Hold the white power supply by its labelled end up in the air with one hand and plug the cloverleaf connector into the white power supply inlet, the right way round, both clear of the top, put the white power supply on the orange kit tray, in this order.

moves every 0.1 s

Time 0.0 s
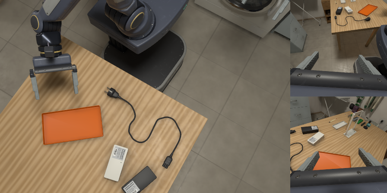C576 R432712305506552415408470476110e479624369 L602711383459563434423515562110e580632470

R500500501500500500460 L499499501500500500460
R500502497500501499460 L498500499500500500460
R501506492500503497460 L494501495500501500460
R503513483501507493500 L488502489500502501460
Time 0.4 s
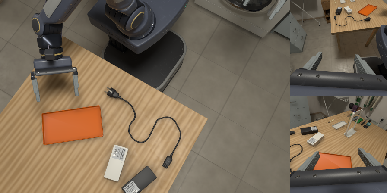C576 R432714302505552415406473478102e478624369 L601711382458563434424515563083e580632469

R506519475502511490500 L481503482501504501462
R512523469504512488460 L477505478501505501500
R517524468504512488469 L474506474501505501500
R522524467505513487500 L473505473500505502500
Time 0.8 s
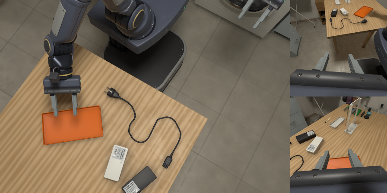C576 R438724289500556417401491494049e473625365 L591713372453563438428513568052e582633463

R526523467506513487500 L473505473500505502500
R531522468506512488500 L473505473501505502500
R536522469507511488500 L472505472501505502500
R538520472507510489500 L473504473500505502500
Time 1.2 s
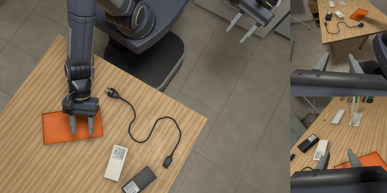C576 R452733275497565424401508511049e469628358 L579716359446562443433509574052e585635454

R539517475508509490500 L474504474500505501500
R534514481507506492500 L479503479500504501500
R525509488505504494500e504504486 L485502486500503501500
R516505494503503496500e510502489 L491501492
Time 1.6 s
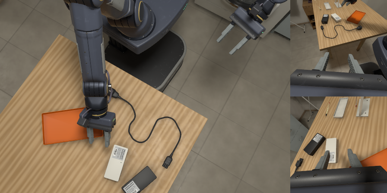C576 R465739268498572430404517521049e468630351 L572717351442561446437508577052e586638445

R513503496502502498500e515501491 L493500495500501500500
R512503495502502498500e515501491 L493500494500502501500
R513503494503502498500e514502491 L492501493
R511503494503502498500e512502491 L492501493
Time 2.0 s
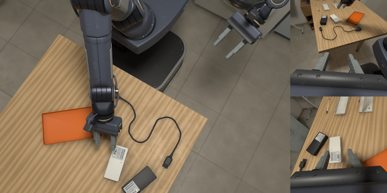C576 R470741265497574433405518524049e474631347 L569718348441561447438507578052e586639442

R515504494503502497500e515503490 L490501492500502500500
R527509489506504496500e524506484 L484502485500503501500
R541513483510505495500e531509478 L478504478500505502500
R547515482512505495500e529512477 L474505474500505502500
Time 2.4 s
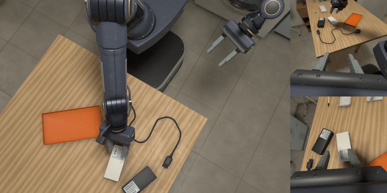C576 R483745260499582442408521532049e483633341 L562719340437560451443506582052e586641435

R549516484513505495500e522514476 L472505473500505502500
R547516487513505497500e514517476 L472505474500505502500
R547515487514505498500e510520473 L472505474500505502500
R548516488516505499500e508524470 L472506474500505502500
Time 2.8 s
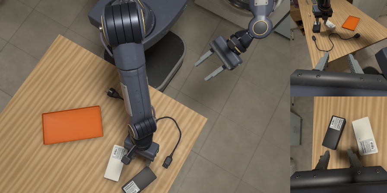C576 R503753253498592460411517543049e490640331 L550722328432558456449504586052e584647423

R548517490517504500500e507529466 L472505475500505502500
R545518492517503501500e508534466 L474505477500505502500
R541516494516503502500e508537467 L477505480500505502500
R530512497513502502500e506532474 L483504486
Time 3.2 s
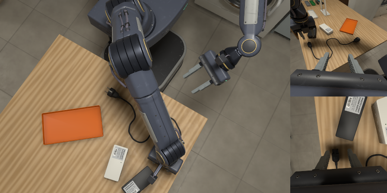C576 R522760250494598483413504549049e494653317 L540725318427557462455502589052e580654411

R518507499508501502500e503523483 L489501492500502501500
R507502501 L495500498
R502500501
R500499502500500500500
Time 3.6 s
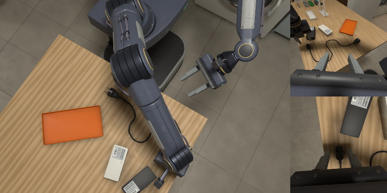C576 R525762250493599488413500550049e495659313 L538725317426556463456502590052e579656409

hold
R500499501
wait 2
R499498502 L500498502
L500498503
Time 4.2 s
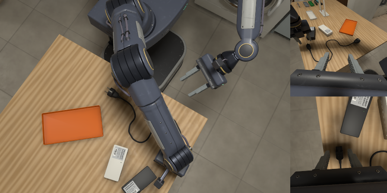C576 R524761250493599488413500550049e495659313 L538725317426556463456502590052e579656409

hold
hold
hold
R499503501
R499508500e497508494
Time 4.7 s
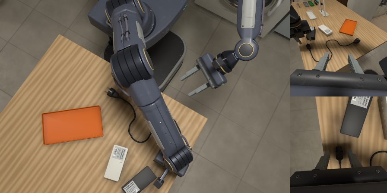C576 R524763250493599488413500550049e495659313 L538725317426556463456502590052e579656409

R498514500e494512491
R499517500e494514490
R499517500e496514491
R499514500e497512493
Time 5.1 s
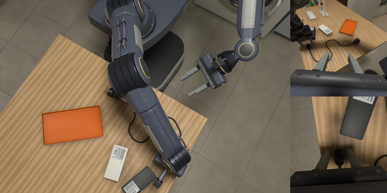C576 R524770249493599488413500550049e493664309 L538725317426556463456502590052e579655409

R499509500
R500505501
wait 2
R500499501500500500460
R500499501500500500460
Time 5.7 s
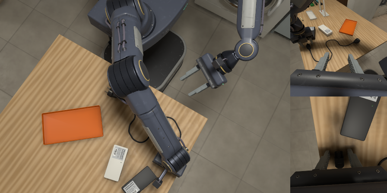C576 R524772249493599488413500550049e492666308 L538725317426556463456502590052e579655409

R500499501500500500460
hold
R499498501500500500464
hold
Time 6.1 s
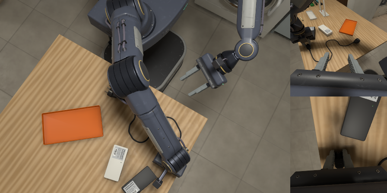C576 R524772249493599488413499550022e492667308 L538725317426556463456502590052e579656409

hold
hold
hold
R500499502
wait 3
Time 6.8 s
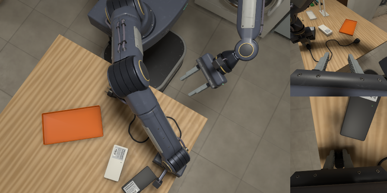C576 R524772249493599488413500550022e492666308 L538725317426556463456502590052e579656409

R499491503 L499499501
R499482506500501500500 L498500500
R497469513499503500500 L495500498499501500500
R495461520500505500500 L493501496
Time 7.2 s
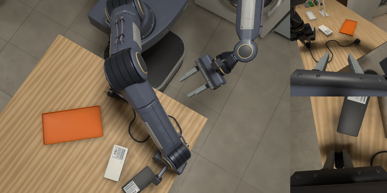C576 R523763252492599487415500552022e491661311 L537725316426556463457502590052e579656408

R492459528500508500500 L491502495500502501500
R491462534501511500500 L490502493
R490466540500515500500 L488503491500502501500
R489471542501517500500 L487503490500503501500
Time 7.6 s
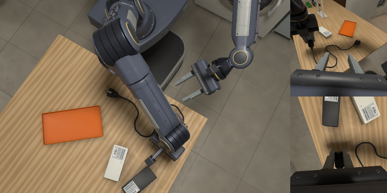C576 R519748267491599489425501566022e486646323 L533726312424555466459501591052e577659404

R488476544501517500500 L486504490500503501500
R488479545501518500500 L485504490500503501500
R488483544501518500500 L487504491500502501500
R489485544501518500500 L488504492500502501500
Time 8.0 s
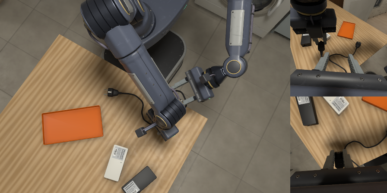C576 R514740284489599492444500583022e480636336 L527728308422554469463500593052e573665399

R489489542500518500500 L491502494499502501500
R490491540500517501500 L492502496
R492494529501512501500 L495501498500501501500
R495497520501508500500 L497500499
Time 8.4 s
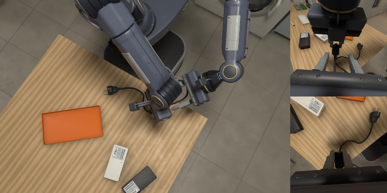C576 R510737298487599495463500593022e476631346 L524729305420553471465500594052e572668396

R497499510 L499499500
hold
hold
hold
L496502500
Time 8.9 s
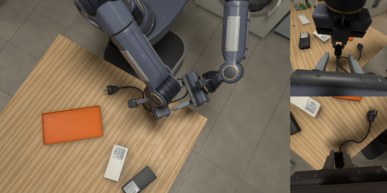C576 R510737300487599495465500594022e475631347 L524729305420553471465500594052e571669395

L492505499
L487508497
L484510496
L485509496
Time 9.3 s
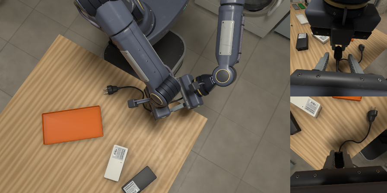C576 R510737299487599495465500594022e475631347 L519733303420553471465500594052e569671393

L487507497
L491504498
L494503499
hold
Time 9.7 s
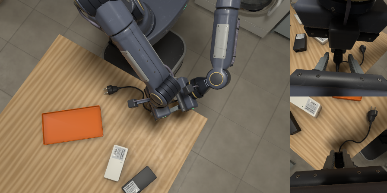C576 R510737300487599495465500594022e475631347 L515735302420553471465499594052e567673391

hold
L500499502499500500460
L500499502499500499460
L500499501500500500460
L500499501500500500460
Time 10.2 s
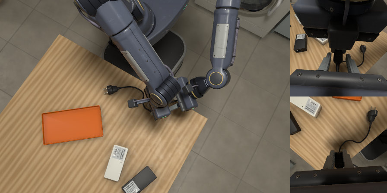C576 R510737300487599495465500594022e475631347 L515735302421553470465500594032e567673391

L500500502500500500468
hold
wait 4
R500499501500501500519
hold
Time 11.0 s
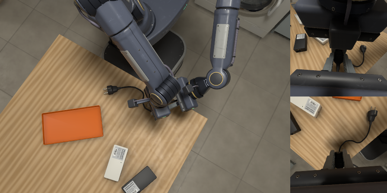C576 R510738300487599495465500594022e475631347 L515735302421553470465500594025e567673391

hold
hold
hold
hold
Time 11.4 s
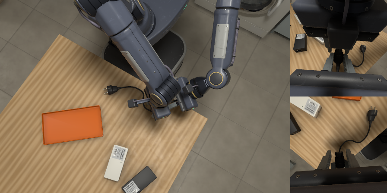C576 R510737300487599496465500594041e475631347 L515736302421553470465500594025e567673391

R500491502
R501477502
R499473502499498500540
R494482500497496501540
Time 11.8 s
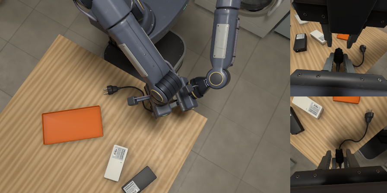C576 R509730300487599494464501593041e473629351 L515735302421553471465500594025e567673391

R486492499494493501540
R477493497492489502540 L500499501
R472491497490486502540
R471493496489485502526
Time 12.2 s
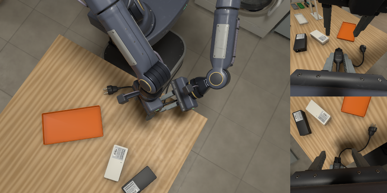C576 R500727298487597480448511585079e467628360 L515735302421553471465500594025e567673391

R471497495489485503500
R473499495489485503500
R474499495488486503500
R474499494488485503500
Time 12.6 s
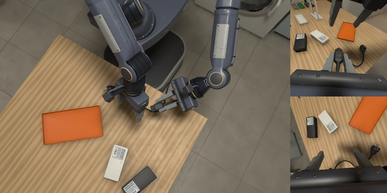C576 R489727295489592462431521569083e463627371 L515736302421553471465500594025e567673391

R476500493488485504500
R477500493488486504500
R478501493488486504500
R480502492488487504500
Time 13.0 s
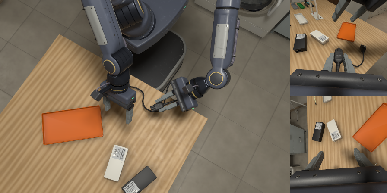C576 R479728291494583445417527549083e461626378 L515735302421553471465500594025e567673391

R484502492489489504500
R489501494491492503500
R493501497494494502500
R494502498496495502500
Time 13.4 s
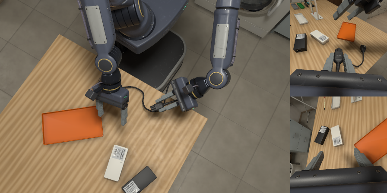C576 R475729288498576436411528536083e465625378 L516736302421553470465500594025e567673391

R494502497495495503500
R494502496495495503500
R495504495494494503500
R494506493493494503500e481507486
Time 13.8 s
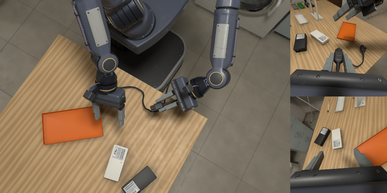C576 R473731286501571430407527527083e459627375 L515735302421553470465500594025e567673391

R496506492492494503500
R497506493493495504500
R499507494494496504500
R500507494495497503500e501504478
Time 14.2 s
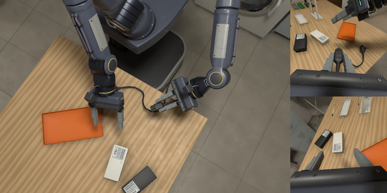C576 R472734283502565424405525518083e455630368 L515735302421553470465500594025e567673391

R500507493495498503500e500505478
R500506493495498503500e497506479
R500506494495498503500
R501507493495499504500
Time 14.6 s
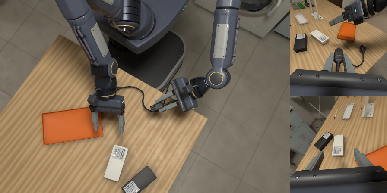C576 R472737279502559419403522513083e453632359 L516735302421553470465500594025e567673391

R503513491496500505500
R505517489497501506500
R506519489497502506500e467538464
R508519488497503506500e472543461
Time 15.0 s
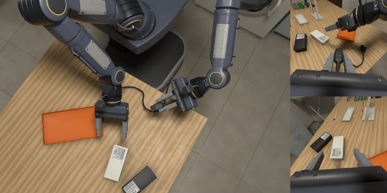C576 R474744274496555416402514514083e441644346 L515735302421553470465500594025e567673391

R511526484498506508500e476558449
R514533481499509510500e490567439
R514532485501510509500
R510521491501508507500e508540464
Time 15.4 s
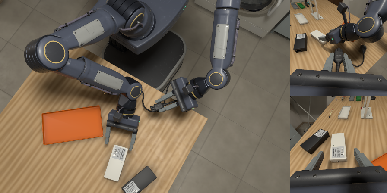C576 R480757267480553418403502525083e437668324 L516736302421553470465500594025e567673391

R505507497501504504500e503520485
R501502500
hold
hold
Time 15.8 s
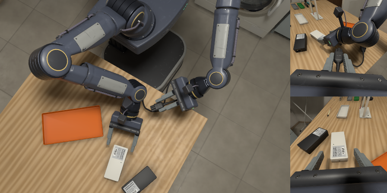C576 R480759266476553419404499528083e438674320 L515735302421553470465500594025e567673392

R500503499
R499508497
R498514494e493521495
R498517493e490529495
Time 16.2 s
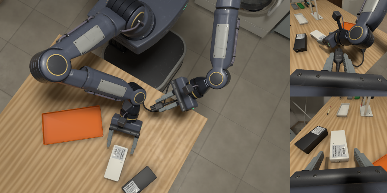C576 R480763264476553419404499528083e436678319 L515735302421553470465500594025e567673391

R498517493e491527496
R498514495e495519497
R498509497e498511498
R499505499e500506498
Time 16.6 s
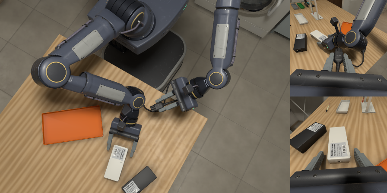C576 R479769262476553419404499528083e434686317 L515735302421553470465500594025e567673391

R500502500
hold
hold
R500499501500500500460
R500499501500500500460
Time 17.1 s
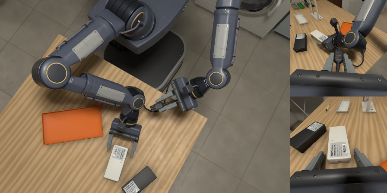C576 R479769262476553419404500528083e434687317 L515735302421553471465500594025e567673391

R500499501500500500460
R499499502500500500460
R499498502499500500460
R500498501499500500490
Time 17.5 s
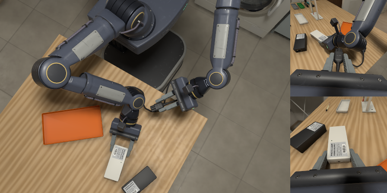C576 R479769262477553418404500527058e434687317 L515736302421553471465500594025e567673391

R500499501500500500490
R500499501500500500490
hold
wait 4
R499489502
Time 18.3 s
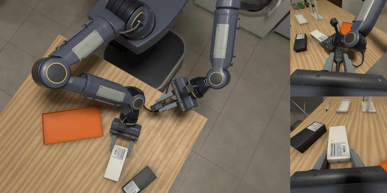C576 R479769262476553419404499528058e434687317 L515736302421553471465500594025e567673391

R499478503499499499500
R499468503499494500500e496465518
R499464505499488500500e494455528
R499467505499483500500e492454535
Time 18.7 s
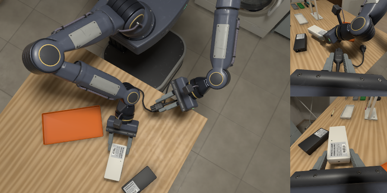C576 R479757263487554417401500516058e432674324 L515735302420553471465500594025e567673391

R500473506499481500500
R500480505499481500500
R500483506499481500500
R500485506499480500500
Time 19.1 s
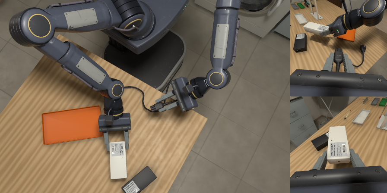C576 R479749265511554416401500487058e428661340 L515736302421553471465500594025e567673391

R500486507499480500500
R500488506499480500500
R500489507499480500500
R500489507499481500500
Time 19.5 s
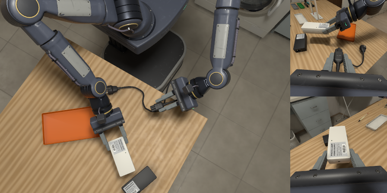C576 R480745267535554423409500459058e420660354 L515735302421553471465500594025e567673391

R500490507499481499500
R500490507499481499500
R500491507499481499500
R500492508499481500500
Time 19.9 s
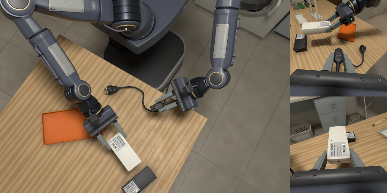C576 R480742270555554436424500435058e411671364 L515735302421553471465500594025e567673391

R499493509499480499500e481540514
R500493509499480499500e484540508
R500493508499481499500
R501493509499481499500
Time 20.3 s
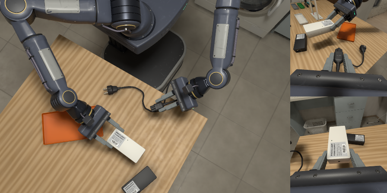C576 R479740273571553455446500416058e405685368 L515735302421553470465500594025e567673391

R500494510499480499500
R500494509499481499500
R500494509500481500500
R500495510500480500500
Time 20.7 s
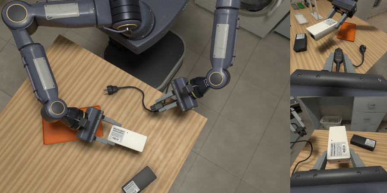C576 R479738277581554477473500404058e404692364 L515735302421553470465500594025e567673391

R500495510500480499500
R500496509500481499500e503514481
R499496510500480499500
R499496510500481499500
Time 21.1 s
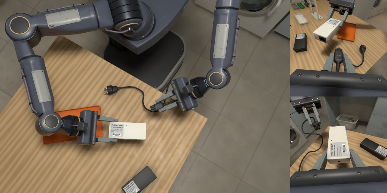C576 R479737281585553502502500400058e405697355 L515735302421553470465500594025e567673391

R500496510500480499500
R500497510500480500500
R501497510500481500500
R501497509500486500500
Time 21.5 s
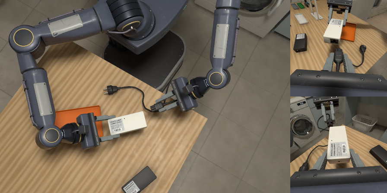C576 R479736284581553525529501404058e409698346 L515735302421553470465500594025e567673391

R502498508500490499500
R501498505500495499500
hold
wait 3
R500498502500500499500
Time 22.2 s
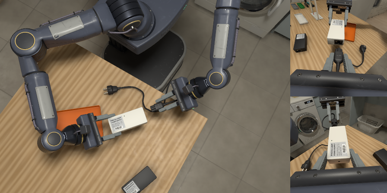C576 R479736285579553530535500406058e410698343 L515735302421553471465500594025e567673391

R501499502
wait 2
R500498502
hold
L499499501
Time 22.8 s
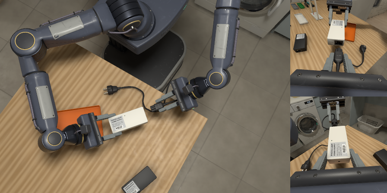C576 R479736286580553530535500406058e410699343 L515735302421553471465500594025e567673391

L497499500500500501500
L494499498
L490499496500501502500
L488498496500501502500
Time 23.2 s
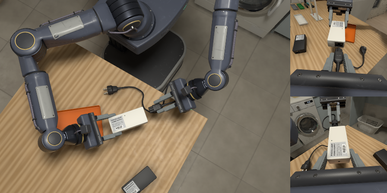C576 R479736286579553530535500406058e410699343 L513735301420552471466499594025e566675390

L489499497500500502500
L492498499
L493499499
L494499499
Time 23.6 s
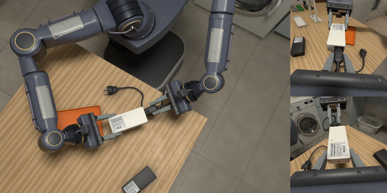C576 R479736286579553530535500406058e410699343 L509735299419551471466499594025e564677389

L495499500
L497499501
L498499501
hold
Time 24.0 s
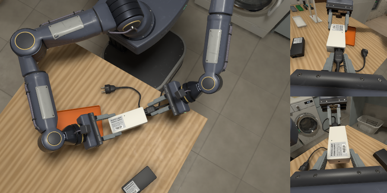C576 R479736285580553529535500406058e410699343 L508735299419551471466499594025e563677389

hold
L493499500
L488499499500501501500
L484499498499501502500
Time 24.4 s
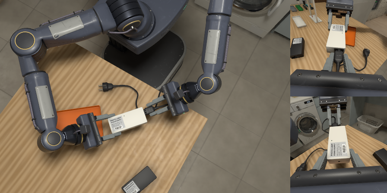C576 R479736285579553529535500406058e410698343 L507736298419551472466498594025e562678388

L482499498499501502500
L479499498499501503500
L477499498
L481498499
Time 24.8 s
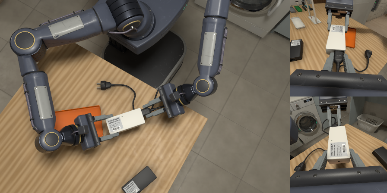C576 R477736285579555529534500406058e410698343 L504736297418550472467499594025e560679387

L485497501
L493497502499501502500
L501496504500500501500
L507496505500500500500
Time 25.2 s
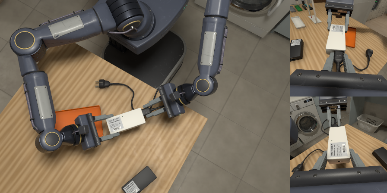C576 R478736285579554529534500406058e410698343 L505736297419551472466499594025e560678387

L511497505
L509498503
L506498502500500500500
hold
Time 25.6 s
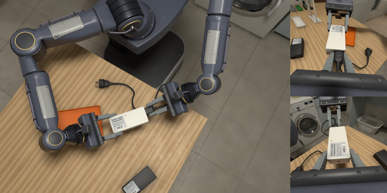C576 R480736286580552530535500406058e410699343 L507736298419551472466498594025e562678388

hold
hold
L500499501
L497499500499500500527
hold
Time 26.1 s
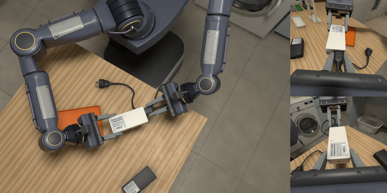C576 R480736286580553530535500406058e410699343 L506736298419551472466499594025e562678388

hold
hold
hold
hold
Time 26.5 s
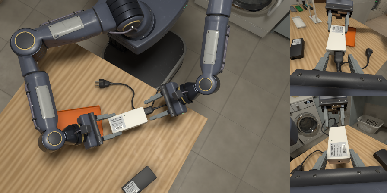C576 R479736286579553530535500406058e410698343 L506736298419551471466499594052e562678388

L500498502
L501492502
L503483503
L506471504
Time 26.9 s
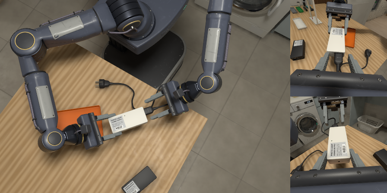C576 R479736286579553530535500406058e410698343 L507731298419551471466499594052e562676389

L509463506
L509467506
L507479506
L504489504
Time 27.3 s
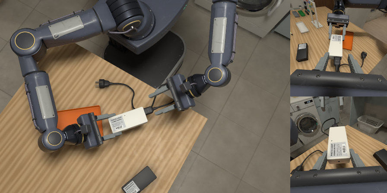C576 R479736286579553530535500406058e410698343 L510720300419551471466499594052e563669392

hold
hold
hold
R494494509500497499500 L503493504
R487489518500493499500 L508488507
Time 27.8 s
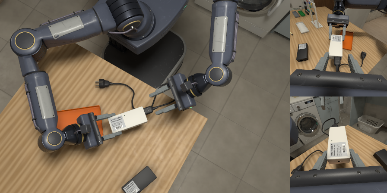C576 R479736287579553531536500407058e410698344 L511719300419551471466499594052e563668393

R476483529500489499500e495495512 L518490514
R467480535500487499500e494492516 L526496520
R456480532501489499500e495485518 L526499519
R451483522501494499500e497482517 L517501514
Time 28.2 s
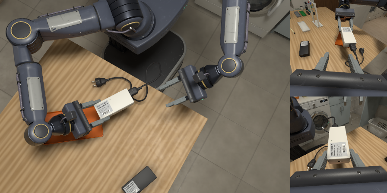C576 R466729299573553543551500414058e408693350 L520716306419551471466499594052e570663398

R446490509501501499500 L508502507
R444496499500506499500
R445503490500511499500e500499500
R447509484501515499500e506488492
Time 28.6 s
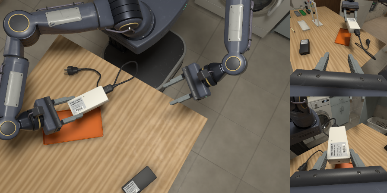C576 R443727298577552538545499410058e407691354 L522717308419551471466499594052e571662399

R451516480501518500500e506494486
R453522477500519500500e506506485
R458530478500519500500
R464538481500519500500
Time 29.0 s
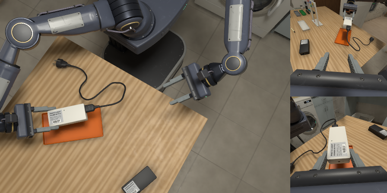C576 R424736289584552517520500402058e409692349 L522717308419551471466499594052e571662399

R474545490500517500500
R484548498500513499500
R493539504500508499500
R499527506
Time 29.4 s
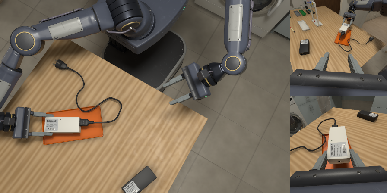C576 R416755286586551501501500400058e407704350 L522717308419551471466499594052e571662399

R500513505
hold
hold
hold
R502502502
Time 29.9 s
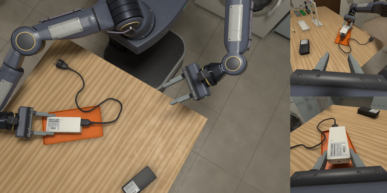C576 R416759287586552500500500400058e406706351 L522717308419551471466499594052e571662399

R502507502
R502514502
R502518501
R502516501
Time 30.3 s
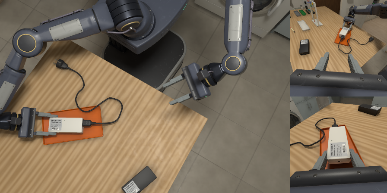C576 R417764287586552500500500400058e406709351 L522717308419551471466499594052e571662399

R501510502
R501505502
R501502502
R500500501
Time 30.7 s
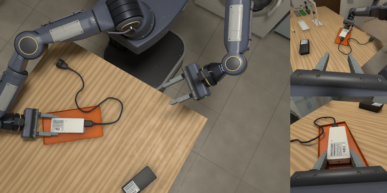C576 R417768288586552500500500400058e407711350 L522717308419551471466499594052e571662399

hold
hold
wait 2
R501499501500500500520
hold
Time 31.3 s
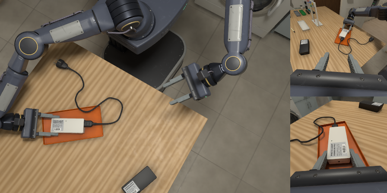C576 R417768288585552500500500400058e407711350 L522717308419551471466499594052e571662399

hold
hold
hold
hold
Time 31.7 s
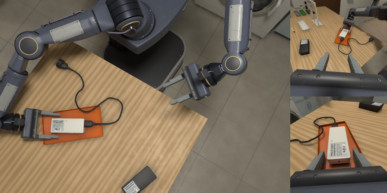C576 R417768288586552500500500400078e407711350 L522717308419551471466499594052e571662399

R500498501
R497492502
R494483502
R491469505
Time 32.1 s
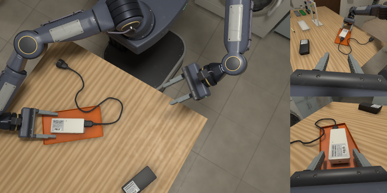C576 R415764288586552500500500400078e407710350 L522717308419551471466499594052e571662399

R490457510
R495452521
R502454528
R505464526
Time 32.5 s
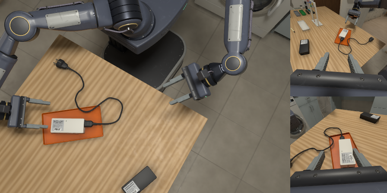C576 R414745296585552500500500400078e404697359 L522717308419551471466499594052e571662399

R504474518
R502487509
hold
L500499501
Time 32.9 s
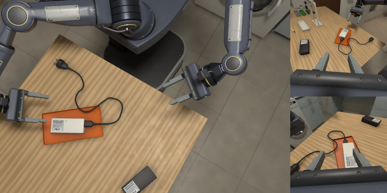C576 R414740299586552500500500400078e404691365 L522717308419551471466499594052e571662399

hold
hold
hold
hold
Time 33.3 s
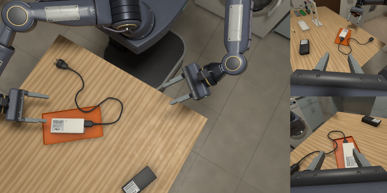C576 R414741299586552500500500400078e404691365 L522717308419551471466499594052e571662399

hold
hold
hold
hold
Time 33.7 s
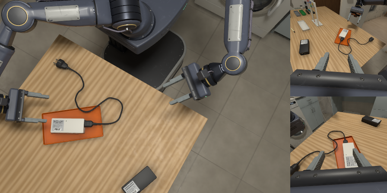C576 R414741299586552500500500400078e404691365 L522717308419551471466499594052e571662399

done
